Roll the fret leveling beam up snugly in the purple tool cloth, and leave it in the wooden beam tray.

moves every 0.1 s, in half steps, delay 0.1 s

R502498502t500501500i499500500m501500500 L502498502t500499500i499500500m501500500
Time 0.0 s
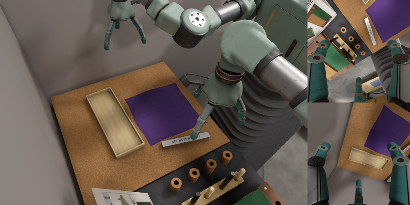C550 R477624434500600500534500406142t500418647i571541647m429541647e534592402 L545620340500600500466500594142t500582647i571459647m429459647e590568287

R498498500t500509500i492496500m508496500 L500516510t500491500i492505500m508505500
R490498496t500512500i490494500m510494500 L500546522500502500500t500488500i490506500m510506500
R480498492t500511500i491494500m509494500 L498582536500504500500t500489500i490506500m510506500
R470498488t500508499i491495499m509495499e482496520 L496612546500506500500t500492500i491505500m509505500
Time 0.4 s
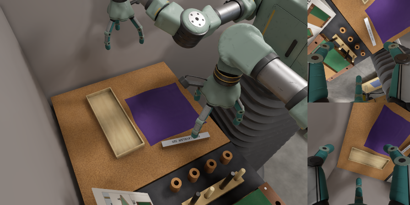C550 R475624433500600500534500406122t500431647i560534647m440534647e533592402 L545628343500600500467500594122t500569647i560466647m440466647e587571287

R466498486t500506500i491495500m509495500e480494522 L494630554500508500500t500494500i490506500m510506500
R466498484t500505500i491495500m509495500 L494640558500508500500t500495500i491505500m509505500
R466496486t500506500i490494500m510494500 L494642558500508502500t500495500i497502500m503502500
R470496486t500507500i490494500m510494500 L496642558500508502500t500493500i497502500m503502500
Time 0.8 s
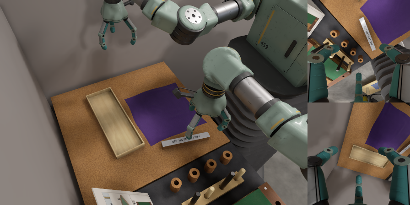C550 R470624430501600500534500406102t500437647i550529647m450529647e531591405 L543646350501600500470500595105t500563647i551470647m449470647e580584291

R472496488t500508500i490494500m510494500e482496526 L496634556500508502500t500501500i495503500m505503500
R476498488t500508500i490494500m510494500e482492524 L498624552500508500500t500492501i482510499m517510499
R478498488t500508500i490494500m510494500 L496604544t500497500i500500499m500500499
R482498492t500508500i490494500m510494500 L498586536500504500500t500490499i493504499m507504499
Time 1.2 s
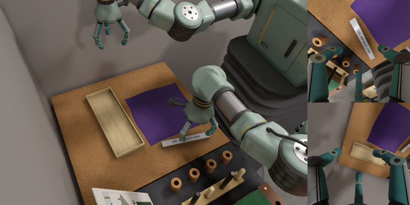C550 R465624428501600500535500406077t500448647i538522647m462522647e529589408 L542666358501600500474500596085t500556648i541476647m459476647e574598297

R488498494t500509500i489494500m511494500 L500558524t500501499i508495500m492495500
R494496498t500512500i489494500m511494500 L502532516500502502500
Rt500512500i494496500m506496500 L502512508
Rt500512500i495497500m505497500
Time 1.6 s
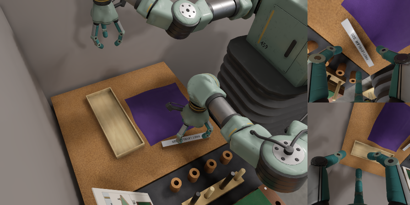C550 R463624427500600500534500406048t500463647i526515647m474515647e527589410 L542674362500600500475500597097t500557647i548472647m451472647e572603300

Rt500512500i497498500m504498500
Rt500503499i494497498m506497498
Rt500510496i484491493m516491493
Rt500503499i497498499m503498499
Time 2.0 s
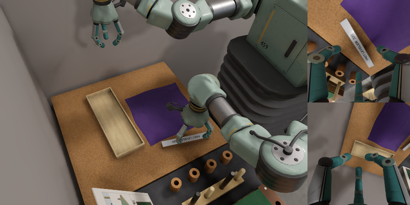C550 R463624427500600500534500406032t500471645i518511645m482511645e527589410 L542674362500600500475500597097t500557647i549472647m451472647e572603300

R504496502t500510497i491495496m509495496
R506494502t500499502i508505503m492505503 L502494502
Ri507504503
R506494502
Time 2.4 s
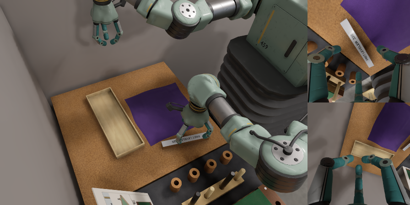C550 R464624427500600500534500406032t500474646i520512646m480512646e528589410 L542674362500600500475500597097t500557647i549472647m451472647e572603300

Rt500499501
L504498500
hold
hold
hold
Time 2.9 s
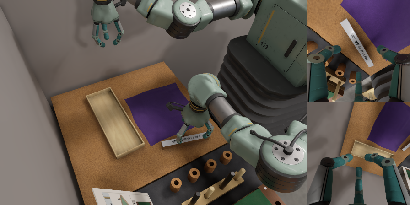C550 R464624427500600500534500406035t500474647i522513647m478513646e528589410 L542674362500600500475500597097t500557647i549472647m451472647e572603299

Re496490504 L502498502
Re502474498
Re504462496
Re508450494
Re506448498
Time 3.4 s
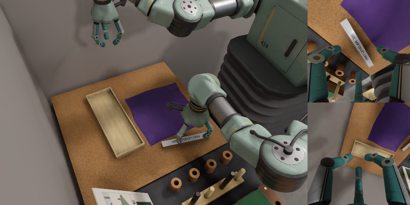C550 R464624427500600500534500406035t500474647i522513647m478513646e529584408 L542674362500600500475500597097t500557647i549472647m451472647e572603300

Re508442500
Re506444504
Re504444508
R502496502e504446512
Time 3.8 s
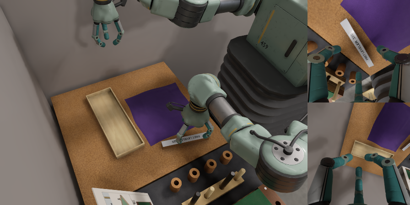C550 R464624427500600500534500406035t500474647i522513647m478513646e531575407 L542674362500600500475500597097t500557647i549472647m451472647e572603300

Re502446516
Re502446520
Re502446524
Re500448528
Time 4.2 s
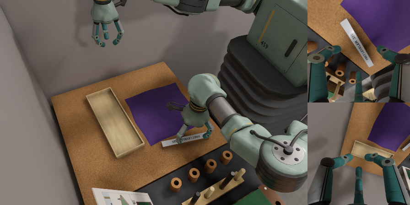C550 R464624428500600500534500406035t500474647i522513647m478513646e532566409 L542674362500600500475500597097t500557647i549472647m451472647e572603300

Re498448532
Re498450536
Re496460532
hold
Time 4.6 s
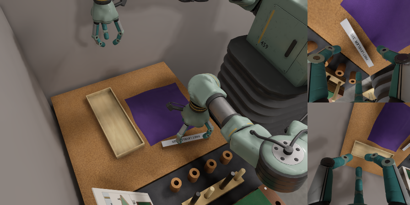C550 R464624428500600500534500406035t500474647i522513647m478513646e533557413 L542674362500600500475500597097t500557647i549472647m451472647e572603300

hold
R504498500
hold
hold
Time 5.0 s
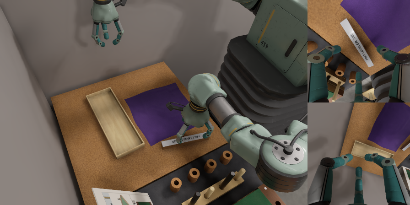C550 R464624427500600500534500406035t500474647i522513647m478513646e533555414 L542674362500600500475500597097t500557647i549472647m451472647e572603300

L502516500t500494500i496503500m504503500
L504538500t500487500i490506500m510506500
L504556500t500488500i490506500m510506500
L504564500t500489500i490506500m511506500
L504564500t500489500i490506500m510506500
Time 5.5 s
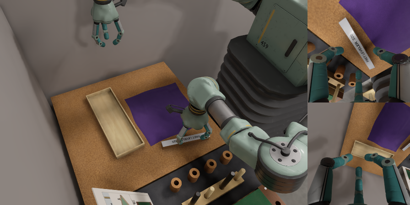C550 R464624427500600500534500406035t500474647i522513647m478513646e533555414 L542681362500600500475500597073t500544647i539478647m461478647e573607300

L504564500t500488500i490506500m510506500
L504556500t500488500i489506500m510506500
L502546500t500488500i489506500m511506500
L502530500t500488500i489506500m511506500
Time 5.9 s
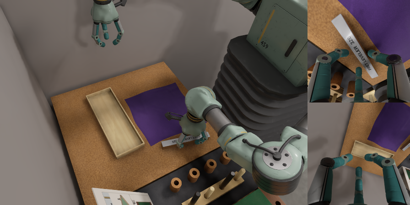C550 R464624427500600500534500406035t500474647i522513647m478513646e533555414 L543689361500600500475500597048t500530647i528484647m471484647e574613301

Lt500497500i490506500m510506500
Lt500496498i496503498m504502498
Lt500490495i491507494m509507494
Lt500482492i485511490m515511490
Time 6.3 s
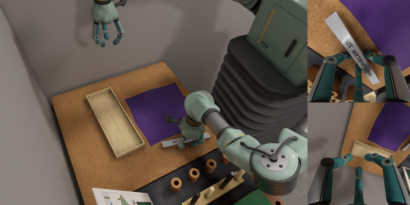C550 R464624427500600500534500406035t500474647i522513647m478513646e533555414 L543692361500600500475500597032t500526647i519487646m480487646e574615301

Lt500483492m513511492
L502492502t500480491i489513493m511512493
L502466502i494513495m506512495
L500440506500498500500t500481492i496513496m505513496
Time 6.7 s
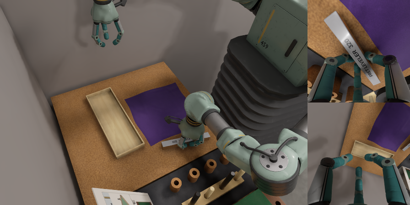C550 R464624427500600500534500406035t500474647i522513647m478513646e533555414 L543692361500600500475500597023t500525646i512488643m488488643e574614301

L496428522500486500500
L492434540500468500500i497514496m504514496e476482522
L488454554500446500500t500481492i490510493m510510493e472506538
L484474562500428500500
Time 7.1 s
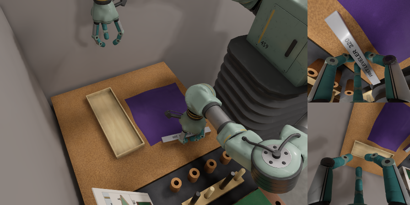C550 R464624427500600500534500406035t500474647i522513647m478513646e533555414 L542683365500600500466500594023t500525646i512489643m488489643e571610304

L482488568500416500500
L480494574500412500500
L480496580500410500500
L478496582500408502500
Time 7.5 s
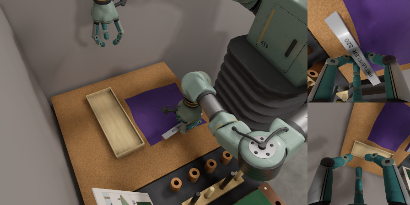C550 R464624427500600500534500406035t500474647i522513647m478513646e533555414 L539681375500600500430500572020t500525646i508488642m491488642e566615313

L478496584500408502500
L478496582500408502500
L478496582500408500500e470518580
L480496580500408500500e470504576
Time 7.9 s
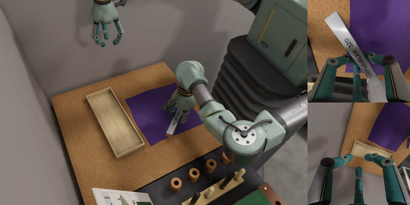C550 R464624428500600500534500406035t500474647i522513647m478513646e533555414 L535681387500600500405500530020t500525646i508488642m491488642e562621325

L480496578500408500500e472500576
L482496574500410502500e476496570
L484500566500416502500e480498564
L486510556500428502500e484498556
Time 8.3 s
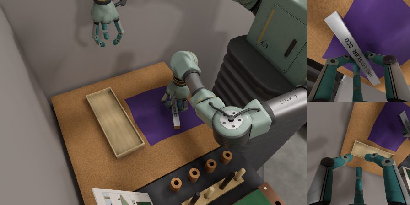C550 R463624428500600500534500406035t500474647i522513647m478513646e533555414 L531681399500600500402500482020t500525646i508488642m491488642e557620336

L490530542500450502500e494512544
L492550530
L498558518
L500552510
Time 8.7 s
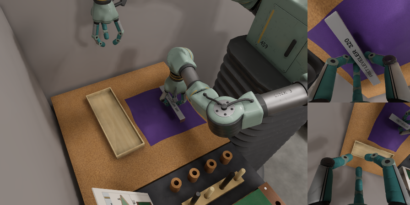C550 R463624428500600500534500406035t500474647i522513647m478513646e533555414 L529687406500600499410500457020t500525646i508488642m491488642e557623343

L502532502
L504516500
hold
hold
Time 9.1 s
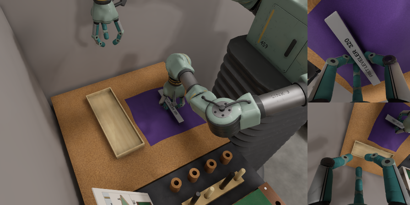C550 R463624428500600500534500406035t500474647i522513647m478513646e533555414 L529692407500600499410499456020t500525646i508488642m491488642e558626344

hold
hold
hold
R504496498 L502496498
R504496496
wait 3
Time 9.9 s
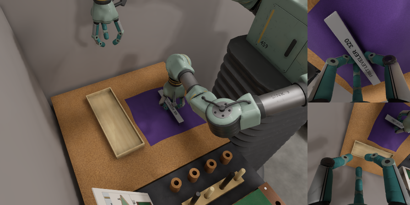C550 R463624427500600500534500406035t500474647i522513647m478513646e533555414 L529692407500600499410499456020t500525646i508488642m491488642e558626344

L504498498t500486494i494507496m505507496
Lt500495499i498503499m502503499
Lt500501500i501500500m499500500
Lt500502500i503499500m498499500
Lt500503499i504499500m497499500
R504498500 Lt500504499i504498500m496498500
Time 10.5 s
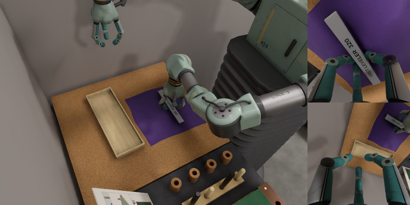C550 R464624427500600500534500406035t500474647i522513647m478513646e533555414 L530693407499600499410499456025t500527647i510486642m490487642e558626343

Lt500509500i516495503m484495503
Lt500506500i517496504m483496504
Li514497504m486497504
Li508499502m492499502
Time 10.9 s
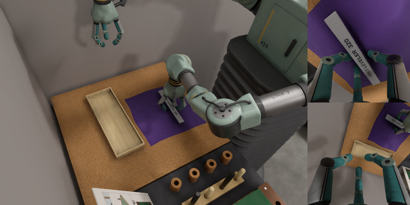C550 R464624427500600500534500406035t500474647i522513647m478513646e533555414 L529693407500600499410499456049t500535646i526483645m474483645e558626343

L502492500i504500501
L502468498
L504440496
L508418488
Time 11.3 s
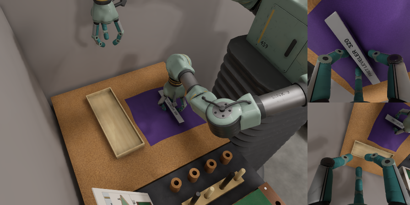C550 R464624427500600500534500406035t500474647i522513647m478513646e533555414 L529691407500600500410499456052t500535646i529483646m471482646e557624343

L512410480
L514416476m499500500
L516430476
L512452480
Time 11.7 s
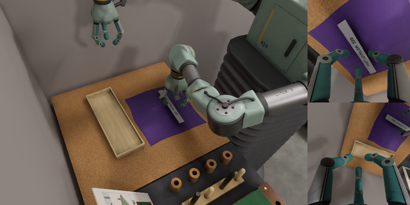C550 R464624427500600500534500406035t500474647i522513647m478513646e533555414 L531677404499600500410499456053t500535646i529483646m470483646e555616338

hold
hold
hold
hold
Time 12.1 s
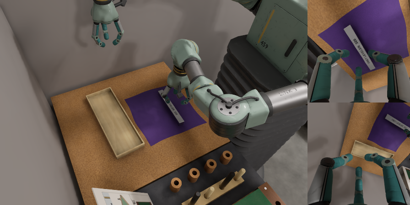C550 R464624427500600500534500406035t500474647i522513647m478513646e533555414 L532674402499600500410499456053t500535646i529483646m470482646e555614337

hold
B500504503
B498515512
B496531525
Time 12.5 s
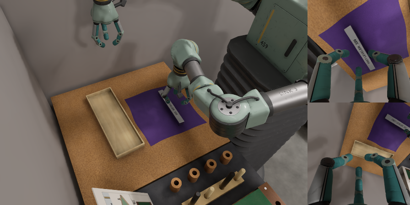C550 R464624425501600499536499407035t500474647i522513647m478513646e534555411 L532674400500600499411499455053t500535646i529483646m470482646e557614334

L508496490502498500500 B494545536
B493553543
B493555544
L504498502 B494550540
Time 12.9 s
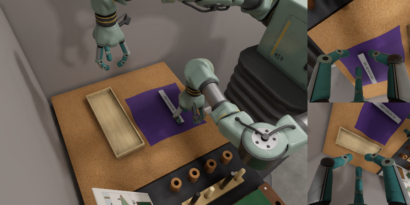C550 R475623384500600501546501411035t500474647i522513647m478513646e546555381 L545674368500600500417500445053t500535646i529483646m470482646e577614307

B495539531
B497522518
hold
hold
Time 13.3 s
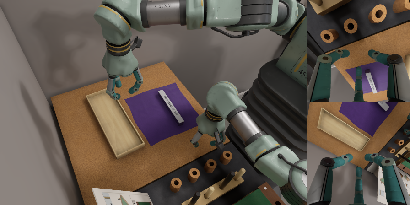C550 R482623367500600500551500414035t500474647i522513647m478513646e551555367 L553674355500600500420500440053t500535646i529483646m470482646e588614296

hold
hold
hold
hold
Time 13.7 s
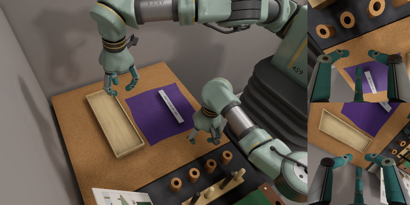C550 R480624368500600500551500414035t500474647i522513647m478513646e552555367 L552674356500600500420500440053t500535646i529483646m470482646e588614295

hold
hold
hold
hold
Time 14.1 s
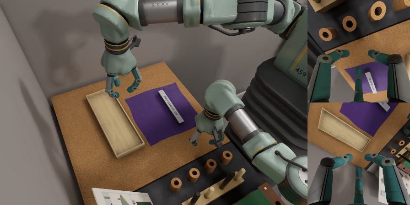C550 R481624367500600500551500414035t500474647i522513647m478513646e552555367 L553674355500600500420500440053t500535646i529483646m470482646e588614295

hold
R506496498
hold
hold
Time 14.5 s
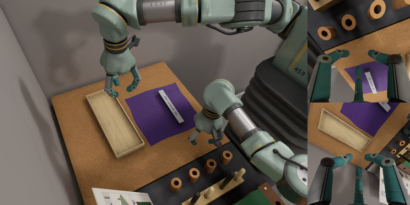C550 R481624367500600500551500414035t500474647i522513647m478513646e552555367 L553674355500600500420500440053t500535646i529483646m470482646e588614295

R520514522500504500500 L504500510500502500500t500496500i497502500m503502500
R534532544500510500500 L506502522
R554552570500516500500 L510506534500504500500t500496500i497502500m503502500
R566562584500520500500 L512506540500504500500t500496500i497502500m503502500
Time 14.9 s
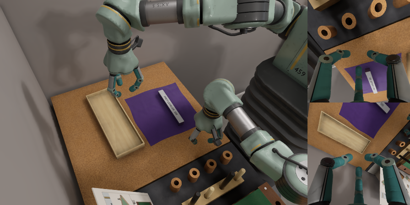C550 R485628372500600500548500412035t500474647i522513647m478513646e554554365 L553674358500600500420500441046t500531646i527484646m472484646e587614297

R574570594500522500500 L514508546500506500500t500496500i497502500m503502500
R578574598500522500500e512504488 L516508552500508500500t500496500i497502500m503502500
R580576600502522500500e502508494 L516510556500508500500t500501500i500500501m500500501
R580576600502522500500 L516510558500508500500t500496499i494503498m506503498
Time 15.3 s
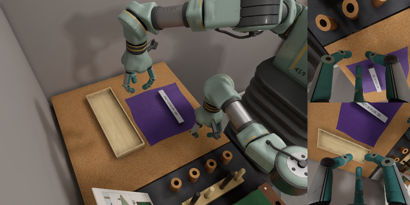C550 R496639387500600499537499407035t500474647i522513647m478513646e557554363 L555676365500600500417500444039t500527646i524486646m475486646e585616303

R580574600502522500500 L516510560500508500500t500499500i498501500m502501500
R578574600502524500500 L516510560500508502500t500495499i493504498m507504498
R578574600500524500500 L516510560500508502500t500501501i501499501m499500501
R578574598500524500500e460526524 L516510558500508502500t500496499i495503498m505503498
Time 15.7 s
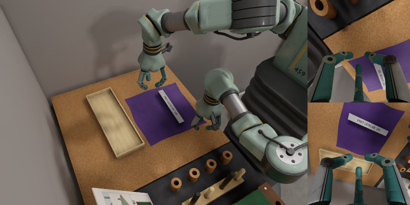C550 R507651402500600500526500403035t500474647i522513647m478513646e555556364 L557678375500600499415500447030t500524646i519489645m480488645e583617310

R580576598500522500500e452530532 L516510556500508500500t500502501i503498501m498499501
R580576598502522500500e446536538 L516510554
R580574598502522500500 L516508552502506500500
R580574600502522500500 L514508546502506500500i502499501m498499501
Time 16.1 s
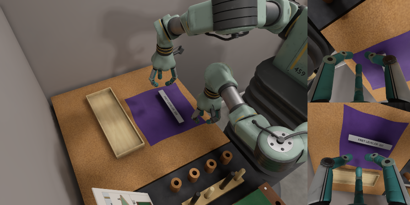C550 R520665419500600499513499401035t500474647i522513647m478513646e547561370 L559680384500600500413500451035t500526647i522487646m478488646e582619318

R578574598502522500500 L512506542
R576572594502522500500 L512506538500506500500
R570564586500520500500e438568568 L510506534
R562556576500518500500e446564566 L510504530500504500500
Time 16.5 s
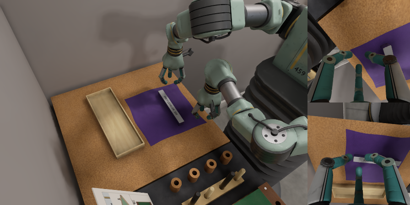C550 R530675432500600500503500400035t500474647i522513647m478513646e537571379 L560681389500600500412500453036t500526647i523487647m478487647e582620323

R550544562500514500500e458554554 L508504526500504502500
R540534548502512500500e470546542 L508502522
R526520530
hold
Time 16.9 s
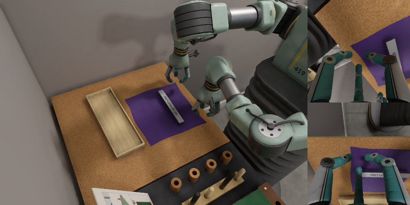C550 R536682440500600500495500400035t500474647i522513647m478513646e531578387 L561682393500600500411499454036t500526647i523487647m478487647e582620326

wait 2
R504498500
hold
R504502500 L504502500
R504518498500502502500 L504518498500504500500
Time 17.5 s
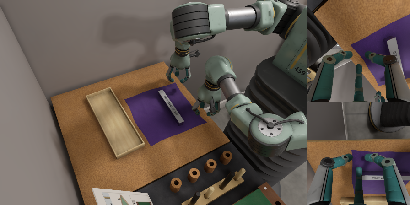C550 R537682441500600500495500400035t500474647i522513647m478513646e530579387 L561682394500600500411499454036t500526647i523487647m478487647e582620327

R504538496500504502500 L504540496
R504554494500506500500e502572488 L504554496500506500500
R504558496e506584478 L504560496e510528502
R504552496500504500500e508578480 L504552498e514536504
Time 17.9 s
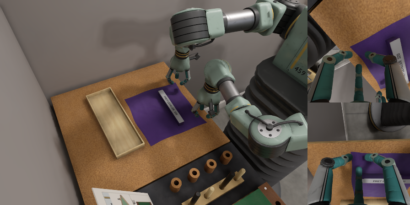C550 R537690441500600500492500400035t500474647i522513647m478513646e530587386 L561689393500600500410500457036t500526647i523487647m478487647e583624327

R504540498 L504540498e514532504
R504526498 L504524498
L504512498
Rm499500501
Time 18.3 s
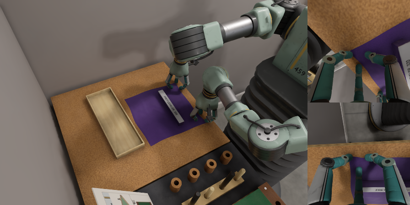C550 R537693440500600500492500400035t500474646i522513646m478513646e531593384 L562693393499600500410499457035t500526646i522487646m478488646e585628327

R502512500i501501501 Lm500499500
hold
Ri502501501
Rt500503500i498499501m502499501 Lt500497501i498501501m503500501
R500508498t500504500i497498501 L500506498t500496501i497502501m504501501
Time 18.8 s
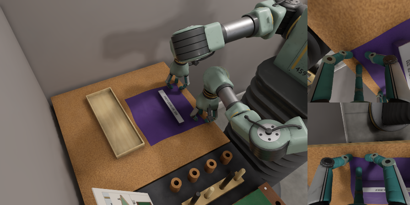C550 R537693440500600501492501400034t500475646i521513646m479512646e531593384 L562693393499600500410499457033t500524647i521488646m478488646e585628328

R500502498m503498501 L500502498
R496502498t500504501i497498501m503498501 L498502496500500498500t500495500i497502501m505502500
R494502498t500504500i496498500 L496504494t500494500i496502501m505503500
R494502498t500505500i495498500m504498500 L494504494t500494500i496502500m505503500
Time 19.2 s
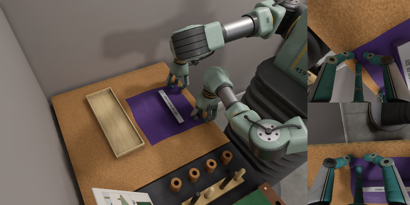C550 R537693440500600500492500400025t500480647i519510646m483511646e531593384 L561693393500600500410500457022t500518647i516490646m483490647e585627327

R494504496t500505500i495498500m504498500 L494504494t500495500i496503500m504503500
R494502494t500505500i496498500m503498500 L494504494t500495500i496503500m504503500
R492502494t500505500i496498500m503498500 Lt500495500m504503500
R492502494t500505500i496498500m503498500 L494502494t500495500i496502500m504503500
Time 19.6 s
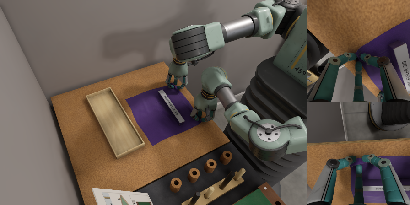C550 R536693440500600500492500400016t500486646i515508646m486509646e531593383 L560693392500600500410500457011t500512646i512493646m487492647e584627327

R492502494t500504500i496498500m503498501 L494502494t500496500i496502500m504503500
R492502494t500504500i496498500m503498501 L494502494t500496500m504503500
R492502494t500504500i496499500 L494502494t500496500i497502500m504503500
R494502496t500504500i496499500m503498500 L494502494t500496500i497503500m504503500
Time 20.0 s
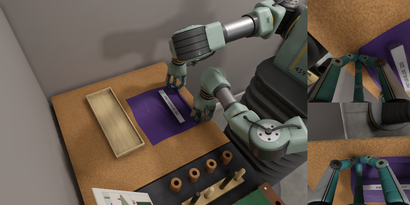C550 R535693439500600500492500400005t500491646i511505646m491506646e532592383 L559693392500600500410500457004t500508647i508494647m491493647e584627327

R494502496t500504501i496499501m503498501 L494504494t500495500i496503500m505504500
Rt500504500i496498500 Li497503500m506505499
Rt500506500i495498500m504497500 Lt500495497i495504497m506505496
Rt500501499i494497499m500499499 Lt500491495i490507494m511508493
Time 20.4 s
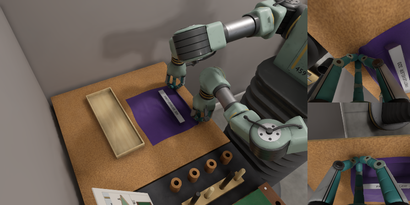C550 R534693439500600500491500400002t500492648i509505648m492506648e532592383 L558693392500600500410500457003t500507648i508494648m492493649e584627327

Ri493496499 Lt500487493i486510491m515510490
Ri492496498 Lm515510491
Ri493497499
Rt500506497i494498496m506497497
R498504500t500509496i491496494m510494495 L500504496
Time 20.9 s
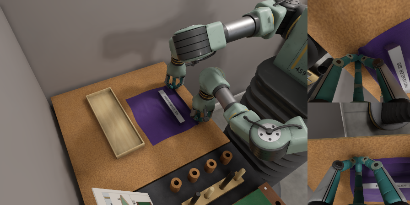C550 R534693438500600500492500400000t500492647i506502647m490505647e532592383 L558693392500600500410500457002t500506648i508494647m492493648e584627327

R498496500t500512494i487494491m514493492 L500496496
R498486500i487494492 L498486496
R494474498 L496476494
R494466496 L494466494
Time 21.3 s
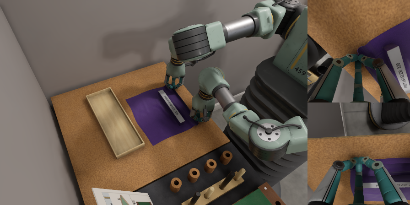C550 R533692438500600500492500400000t500493647i506502647m491506647e532591382 L557692391500600500410500457002t500506648i508494648m492493648e584626327

R496470496 L496470494
L500480496
hold
hold
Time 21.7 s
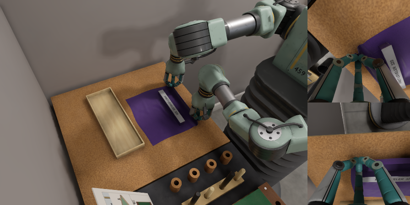C550 R532689438500600500492500400000t500493647i506502647m491506647e532588382 L557689391500600500410500457002t500507648i508494648m492493648e583623326

R500496500
hold
hold
hold
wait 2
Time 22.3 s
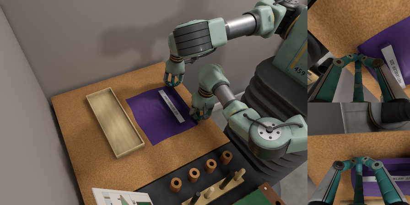C550 R532689438500600500492500400000t500493647i506502647m491506647e532587382 L556689391500600500410500457002t500507648i508494648m492493648e583623326

R490488494498500494500 L488484492506500496500
R474478488498500486500 L472470482512500492500
R458468482498500478500e498458510 L456460474520500488500
R450466476498502470500 L446458468524498484500
R442468474498502464500 L438462464530498480500
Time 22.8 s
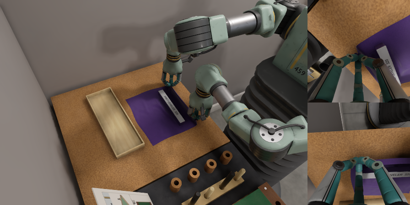C550 R528686436508600499492499400000t500493647i506502647m491506647e532582383 L552685388504600506410507457002t500507648i508494648m492493648e583622322

R440472474498502460500 L434468464536496476500
R436482474500504456500 L430482462544494476500
R438494474502506452500 L430496460550490476500
R440508474506506452500 L432516460552488482500
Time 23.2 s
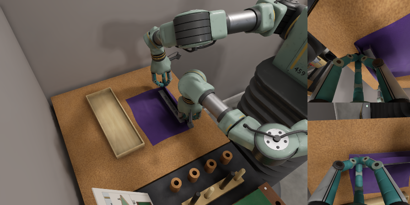C550 R519683431528596497490500400000t500493647i506502647m491506647e531584386 L542680384516595525413526458002t500507648i508494648m492493648e583621320

R446518476506506456500 L438528464552484488500
R456524480506504464500 L450534470544484496500
R466524484506504474500 L464534476536486500500
R480516490504502484500 L480524484522490502500
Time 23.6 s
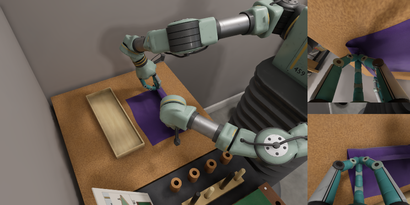C550 R510686428551586499488506401000t500493647i506502647m491506647e527595393 L531685379520583552419544461002t500507648i508494648m492493648e585626321

hold
hold
hold
L504498498
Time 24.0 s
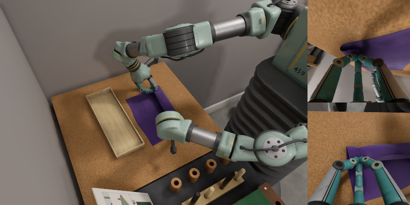C550 R508687427554584499487507401000t500493647i506502647m491506647e527598395 L530687378518580557419545462002t500507648i508494648m492493648e585628321

hold
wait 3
L506494500
hold
hold
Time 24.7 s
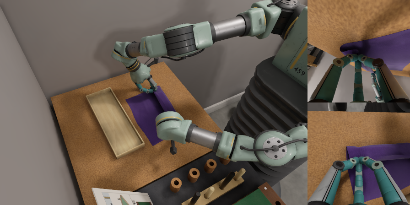C550 R508687427554584499487507401000t500493647i506502647m491506647e527598395 L529687378518580557419545462002t500507648i508494648m492493648e585627321

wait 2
Rt500508496i489495493m511493494 Lt500490494i488509492m513509492
Rt500497498i500501497m501499497 Lt500502498i499502497m502503496
Rt500484500i515510500m487507500 Lt500516499i514494499m487494499
Rt500473501i522514500m481511500 Lt500520499i520489499m480489499
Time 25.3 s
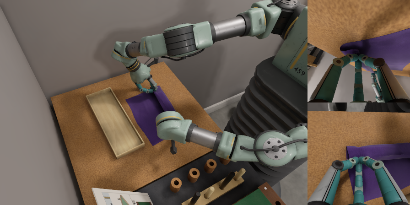C550 R508687427554584499487507401006t500488646i508504646m489506645e527598395 L530687378518580557419545462006t500511647i510494646m491494646e585627321

Rt500478501i521513501m481510501 Lt500521500i520489501m480489501
Ri512507500m489506500 Lt500513500i512493500m488494500
Rt500497499 Li505497500
hold
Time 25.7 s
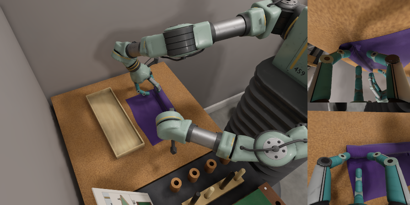C550 R508687427554584499488507401049t500467647i528516647m472516646e527598395 L530687378518580557419545462049t500532647i528484646m472484647e585627321

R502486496 L506490496496498502500
R498458488 L506476486488494508500
R504440478502510504500 L508462472478488516500
R528442464510536518500e522440440 L512454456474480522500e522504414
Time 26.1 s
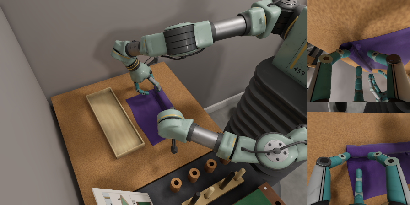C550 R508683426554584499487507401050t500467647i528516647m471516646e527595394 L529685376514584553419541457050t500533647i529484646m471484646e586627316

R554460452520562532500e546444402 L522454448478474524500
R580478444528582542500e572458366 L530466442494464522500
R594490438532592548500e592482352 L538478442510456520500
R602496438534594550500e614502344 L542490444520454518500
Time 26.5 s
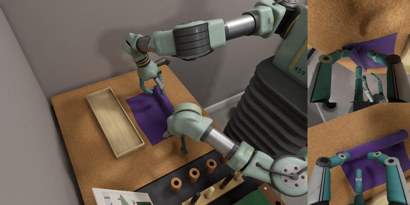C550 R517679417535593493451512414050t500467647i528516647m471517646e536587376 L532680368495588548424528442050t500533647i529484646m471484646e593632300

R602496438532594550500e632512346 L542492448524456516500
R590496446528584544500e610476388 L538492454522462514500
R576498456524570538500e582434430 L534496460518470510500
R552496472516548524500e544422470 L522496474512480506500
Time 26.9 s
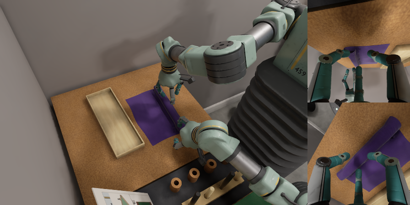C550 R531680407507600499413505450050t500467647i528516647m471517646e553584357 L538679359476580555436530429050t500533647i529484646m471484646e607643289

Re522446488 L512496486506488504500
hold
hold
hold
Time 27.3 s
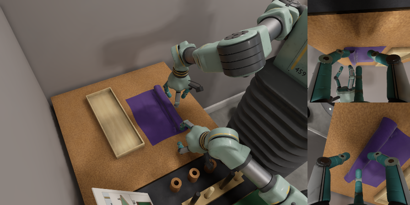C550 R533679406503600501410504457050t500467647i528516647m471517646e556578355 L539679358473579555439531427050t500533647i529484646m471484646e611645287

hold
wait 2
L502500502
R500500502 L500500504
hold
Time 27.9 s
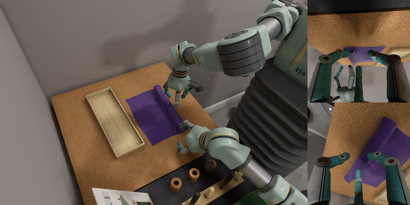C550 R533679406503600501410504457050t500467647i528516647m471517646e556578355 L539679358473579555439530427050t500533647i529484646m471484646e611646287

hold
hold
hold
R502508502t500492500i507504500m493504500 Lt500508500i506496500m494496500
R502520502t500484500i514508500m486508500 Lt500516500i514492500m486492500
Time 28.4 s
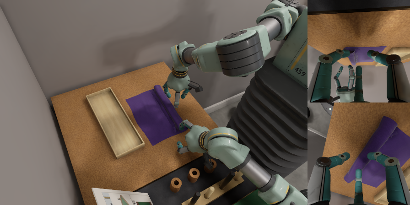C550 R533680406503600501410504457051t500466647i528517647m471517646e555578356 L538679359473579555439530427050t500533647i529483646m471484646e611646287

R502532502t500478500i520511500m481511500 Lt500523500i520489500m480488500
R504536500 L502498500t500523500i520488500m479488500
R504536500 Li514492500m486492500
R502530500e494528502
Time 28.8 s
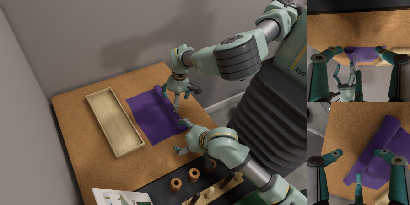C550 R533684406504600501410504457094t500444647i547527647m453527647e555583355 L538679359473579555439530427100t500559647i550471647m450471647e611646287

R494520498e494520504
R486512494500500502500e496508502
R480512490
R476512488i500503501m499502501
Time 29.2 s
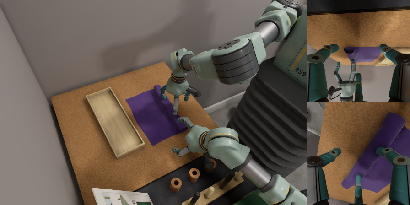C550 R532687406502600501410502457096t500443647i550526646m451527646e554584356 L539679359473579555439530427109t500563647i554469647m446469647e611646287

R476514488
R480516490i500504501m499503501
R486522494
R492526498m499501501
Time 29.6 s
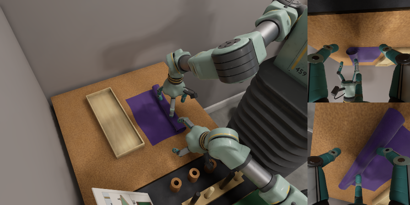C550 R528688404502600501410502457099t500443647i549530647m450530647e554585356 L539679358473579555439530427109t500563647i554469647m446469647e611646287

R494518498
R496512498i500499500m500499500
R500508500i500498500m501499500
R502504500
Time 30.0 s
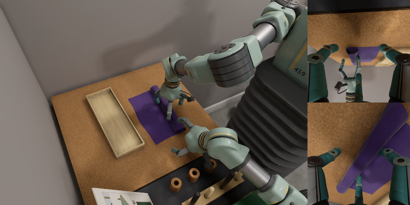C550 R527691403503600501410503457099t500443647i550530647m450530647e553588356 L538679359473579555439530427109t500563647i554469647m446469647e611646287

Rm501499500
hold
hold
hold
R498490498
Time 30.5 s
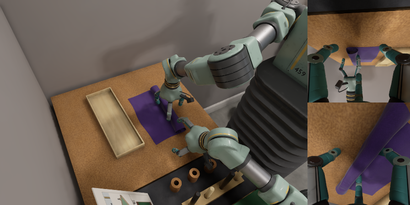C550 R527692403503600501410503457098t500443647i550529647m451529647e553588356 L538679359473579555439531427109t500563647i554469647m446469647e611646287

R494480496
R494464498
R502452502
R520456510e504462500
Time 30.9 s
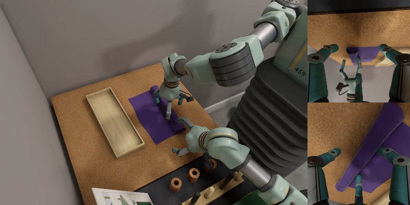C550 R526688403503600501410503457098t500443647i550529647m451529647e554585356 L538679359473579555439531427109t500563647i554469647m446469647e611646287

R534470516
R534496516
R522514510
R506520502
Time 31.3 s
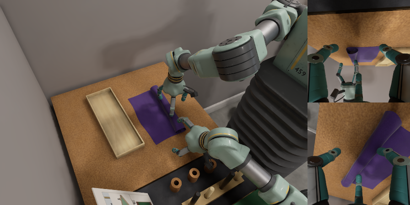C550 R530686405503600501410503457099t500443647i550529647m451529647e554583356 L539679359473579555439530427109t500563647i554469647m446469647e611646287

R490514496
R484510492i499499500
R480510490
R480512490m500501500
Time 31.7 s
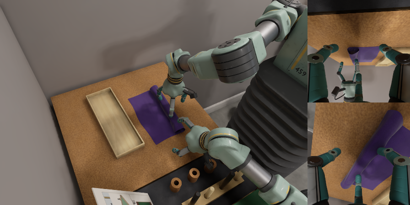C550 R527686404502600501409502458098t500443647i550528646m450527646e554584356 L539679359473579555439530427109t500563647i554469647m446469647e611646287

R482516492m500502500
R488520494i498500500
R492522498i498499501
R494518498
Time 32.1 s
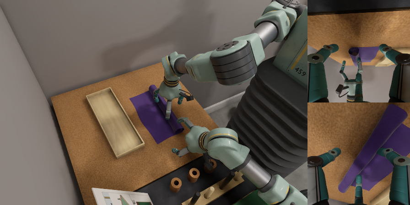C550 R525690403503600501410503457098t500443647i549529647m450529646e554586356 L538679359473579556439531427109t500563647i554469647m446469647e611646287

R496516498
R494504496i500499500
R492490496i501500500
R494468496e500472502
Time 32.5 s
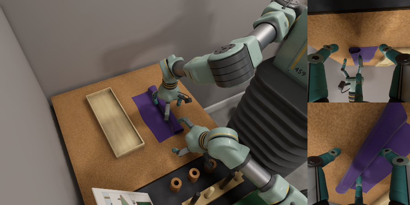C550 R524690402503600501410503457098t500443647i549528647m450529646e553588356 L538679359473579555439530427109t500563647i554469647m446469647e611646287

R502452500
R520454510
R534468516
R534496516
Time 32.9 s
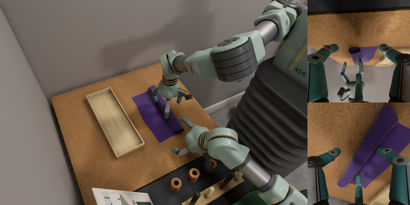C550 R525685403503600501410503457098t500443647i549528647m450529646e554582356 L538679359473579555439531427109t500563647i554469647m446469647e611646287

R522516510
R504520502
R490514496
R484508492i500499500
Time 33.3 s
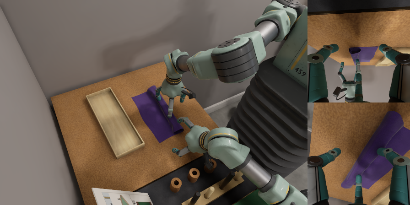C550 R527686403502600501410502457098t500443647i550528647m450528646e554584356 L539679359473579555439530427109t500563647i554469647m446469647e611646287

R480508490
R480512490
R482516492
R488520494i500501500m501501501
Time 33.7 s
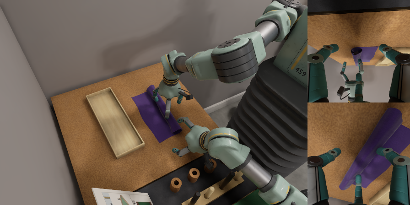C550 R523688402502600501410502457099t500443647i550529646m450530646e554584356 L538679358473579555439531427109t500563647i554469647m446469647e611646287

R492522496
R494518498e490514508
R496516498m501499500
Rm500499500
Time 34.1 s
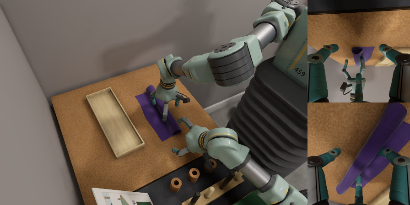C550 R522691401503600501410503457098t500443647i550529646m451529647e553587357 L538679359473579555439530427109t500563647i554469647m446469647e611646287

R500506500
hold
hold
hold
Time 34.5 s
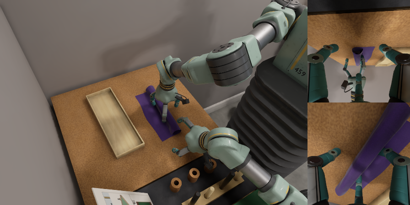C550 R522692401503600501410503457098t500443647i550529646m451529647e552587357 L538679359473579555439530427109t500563647i554469647m446469647e611646287

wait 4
R502496500
R498490498
R494482496
R496464498
R504450500
R520452510
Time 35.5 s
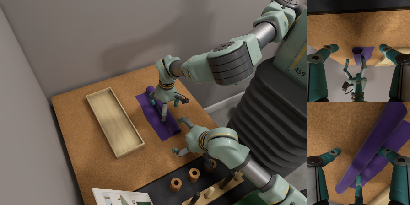C550 R521688401503600501410503457098t500443647i550529646m451529647e553584357 L538679359473579555439531427109t500563647i554469647m446469647e611646287

R534468516
R532496516
R522516510
R504520502
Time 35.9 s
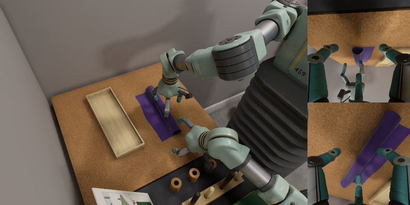C550 R525685402503600501410503457098t500443647i550529646m451529647e554583356 L539679359473579555439530427109t500563647i554469647m446469647e611646287

R492514496
R484508492e492506506
R480508490
R480510490m500501500
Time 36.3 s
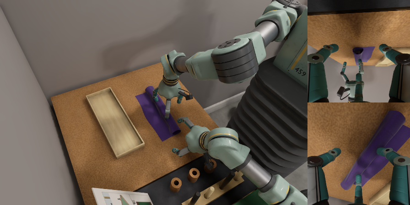C550 R523686402502600501410502457098t500443647i550528646m451527647e553583356 L539679358473579555439530427109t500563647i554469647m446469647e611645287

R482514492
R486520494i500501501
R492522496
R494522498i499499501
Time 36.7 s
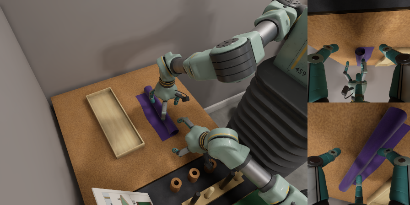C550 R520688400502600501410503457099t500443647i550530646m450530646e553585357 L538679359473579556439531427109t500563647i554469647m446469647e611646287

R496516498
R494506496
R492490496i500499500
R494468498
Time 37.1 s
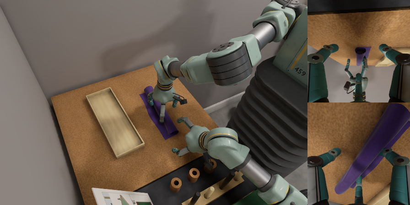C550 R519691400503600501410503457098t500443647i549529647m450529646e552587357 L538679359473579555439530427109t500563647i554469647m446469647e611645287

R502450500
R520454508
R534468516e506472498
R534496516
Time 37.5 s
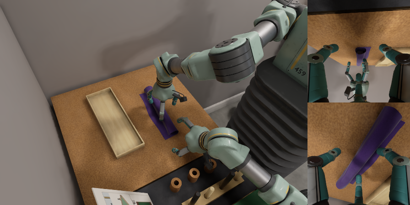C550 R520685400503600501410503457098t500443647i549528647m450529646e554582356 L538679359473579555439531427109t500563647i554469647m446469647e611645287

R522514510
R504518502
R492514496
R484510492m500499500
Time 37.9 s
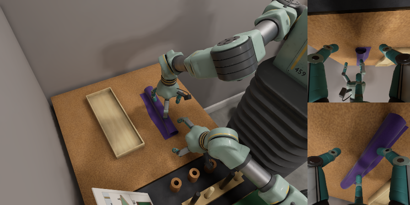C550 R522686401502600501410502457099t500443647i550529647m450529646e553583357 L539679359473579555439530427109t500563647i554469647m446469647e611646287

R480508490
R480510490
R482514492
R488518494
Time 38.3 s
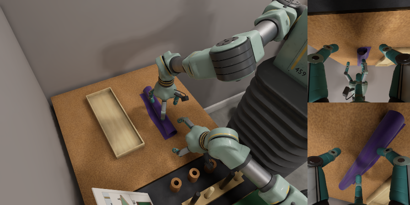C550 R519687400502600500410502457098t500443647i550529646m450528646e552584357 L539679359473579555439530427109t500563647i554469647m446469647e611646287

R492522496
R496522498i499498500m501499501
R496520498
hold
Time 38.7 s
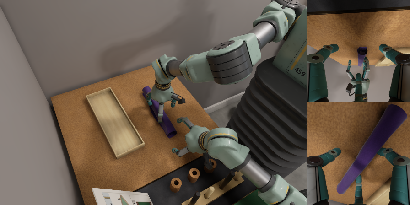C550 R517690399503600501410503457098t500443647i549529647m451529647e552587357 L538679359473579555439531427109t500563647i554469647m446469647e611646287

hold
hold
Rm500500499
Ri501500500
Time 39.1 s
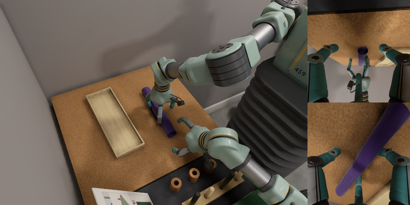C550 R517691399503600501410503457097t500443647i549528646m451528647e552588357 L538679359473579555439530427109t500563647i554469647m446469647e611646287

hold
hold
Rt500519500
Rt500514502
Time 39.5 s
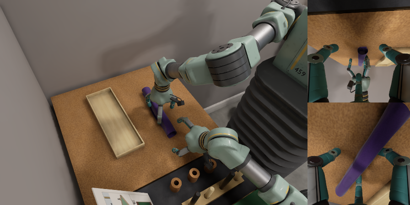C550 R517691399503600501410503457097t500444647i549529646m451529646e552588357 L538679359473579555439530427109t500563647i554469647m446469647e611646287

Rt500514502
Rt500513501
Rt500515500
Rt500516499
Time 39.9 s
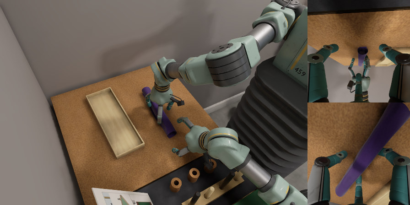C550 R517691399503600501410503457083t500465649i549529646m451529646e552588357 L538679359473579555439530427109t500563647i554469647m446469647e611646287

Rt500516498
Rt500516497
Rt500516496
Rt500516495
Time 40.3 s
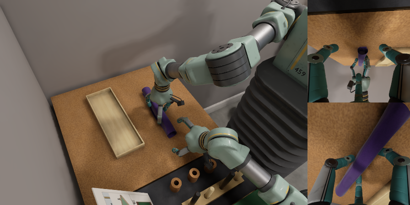C550 R517691399503600501410503457070t500485646i549529646m451529646e552588357 L538679359473579555439530427109t500563647i554469647m446469647e611646287

Rt500516494
hold
hold
hold
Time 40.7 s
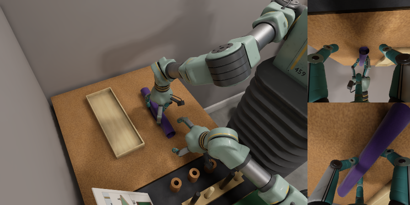C550 R517691399503600501410503457069t500492645i550534646m451534646e552588357 L538679359473579555439530427109t500563647i554469647m446469647e611646287

R498476500
R492450496e502460502
R478418492
R460400486
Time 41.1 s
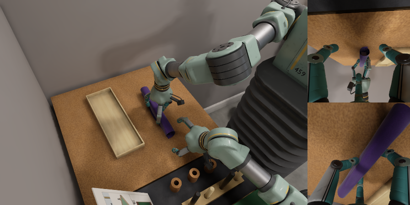C550 R515686398503600501410503457069t500492645i550534646m451534646e552584357 L538679359473579555439531427109t500563647i554469647m446469647e611646287

R428408478500496502500
R396430468498492502500
R374456462498490504500e458502538
R360474460498490504500
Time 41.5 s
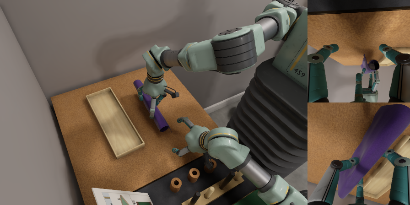C550 R505675395502600501411502455069t500492645i550534646m451534646e550578360 L539679359473579555439530427109t500563647i554469647m446469647e611646287

R358486458498490504500
R358496460498492504500
R368506462
R378514464
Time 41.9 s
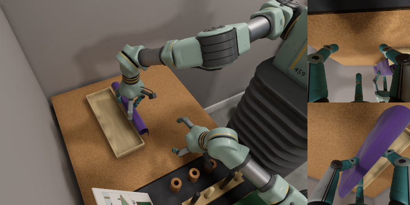C550 R479674388501600500413501451069t500492645i550534646m451534646e541585369 L538679359473579555439530427109t500563647i554469647m446469647e611646287

R398518468
R418518474
R450510484
R476504492
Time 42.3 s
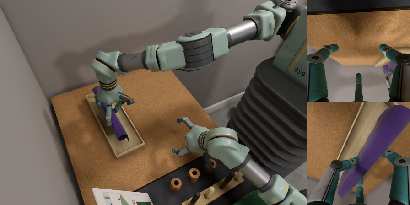C550 R465677384501600500413501451069t500492645i550534646m451534646e532597382 L538679359473579555439530427109t500563647i554469647m446469647e611646287

hold
hold
hold
hold
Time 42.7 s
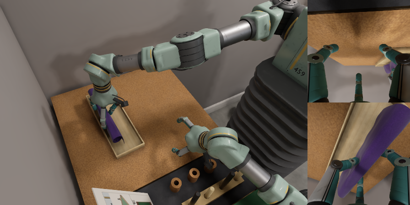C550 R463678383500600500413500450069t500492645i550534646m451534646e531598384 L538679359473579555439530427109t500563647i554469647m446469647e611646287

hold
hold
hold
hold
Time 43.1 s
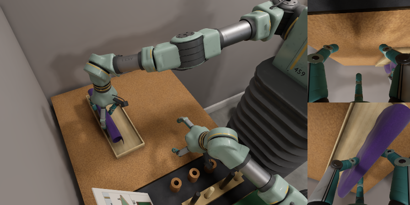C550 R463678383500600500413500450069t500492645i550534646m451534646e531598384 L538679359473579555439530427109t500563647i554469647m446469647e611646287

R516516506
R526540512
R538558518502500498500
R542560522504498496500e504532494
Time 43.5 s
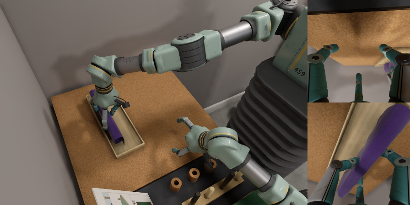C550 R466684385501600500413501450069t500492645i550534646m451534646e533600382 L538679359473579555439530427109t500563647i554469647m446469647e611646287

R540550520e504526494
R536536518502500496500e504518496
R526520512502500498500e502512498
hold
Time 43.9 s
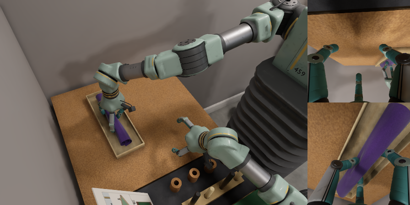C550 R471690387503600501413503450069t500493645i550535646m451534646e534602381 L538679359473579555439530427109t500563647i554469647m446469647e611646287

hold
hold
hold
Rt500494500i509499500m491499500
Rt500489501m492499501
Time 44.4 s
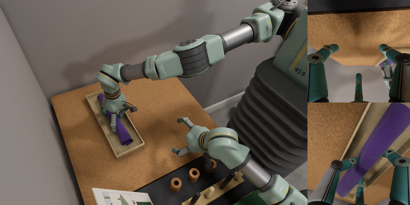C550 R471691387503600502413503450075t500490645i553534646m447534646e534602380 L538679359473579555439530427109t500563647i554469647m446469647e611646287

Rt500488502i508499501m492499501
Rt500489502i506501501m494501501
Ri505502500m494502500
Ri505502500m494502500
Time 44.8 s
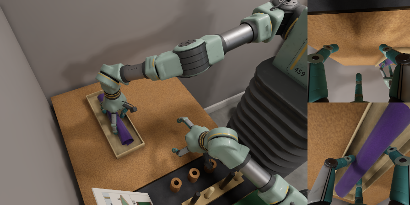C550 R471691387503600502413504450092t500478647i561536647m440535647e534602380 L538679359473579555439530427109t500563647i554469647m446469647e611646287

Rm495502500
hold
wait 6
R504470500
R506444500
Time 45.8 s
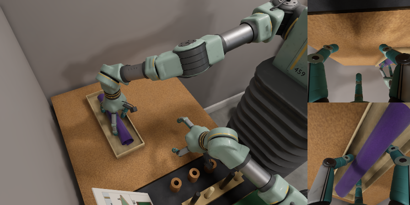C550 R471691387503600502413504450099t500477647i564537647m435538647e534602380 L538679359473579555439530427109t500563647i554469647m446469647e611646287

R518408502
R538390508
R566386516
R592394524e552390438
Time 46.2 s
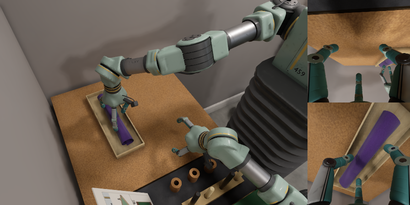C550 R474678388503600502413503450099t500477647i564537647m435537647e538589373 L538679359473579555439531427109t500563647i554469647m446469647e611646287

R604408528e556396444
R604422528e554408454
R590436526
R574450520
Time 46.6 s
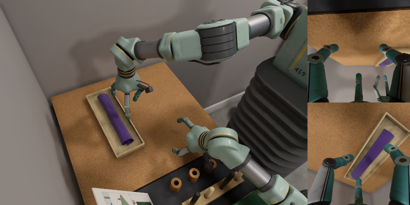C550 R488664392502600501413503450099t500477647i564537647m435537647e547573365 L539679359473579555439530427109t500563647i554469647m446469647e611646287

R548468514
R528482508
hold
hold
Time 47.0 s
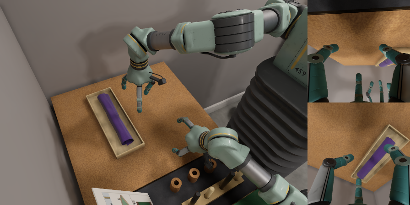C550 R496660394503600502413503450099t500477647i564537647m435537647e550569363 L538679359473579555439530427109t500563647i554469647m446469647e611645287

hold
hold
hold
hold
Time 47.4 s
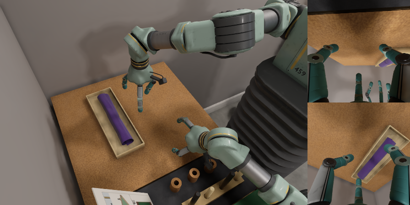C550 R496659394503600502413504450099t500477647i564537647m435537647e550568363 L538679359473579555439531427109t500563647i554469647m446469647e611645287

hold
hold
hold
hold
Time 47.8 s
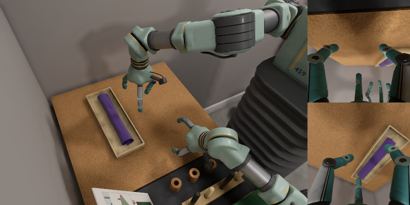C550 R496659394503600502413504450099t500477647i564537647m435537647e550568363 L538679359473579555439530427109t500563647i554469647m446469647e611645287

done
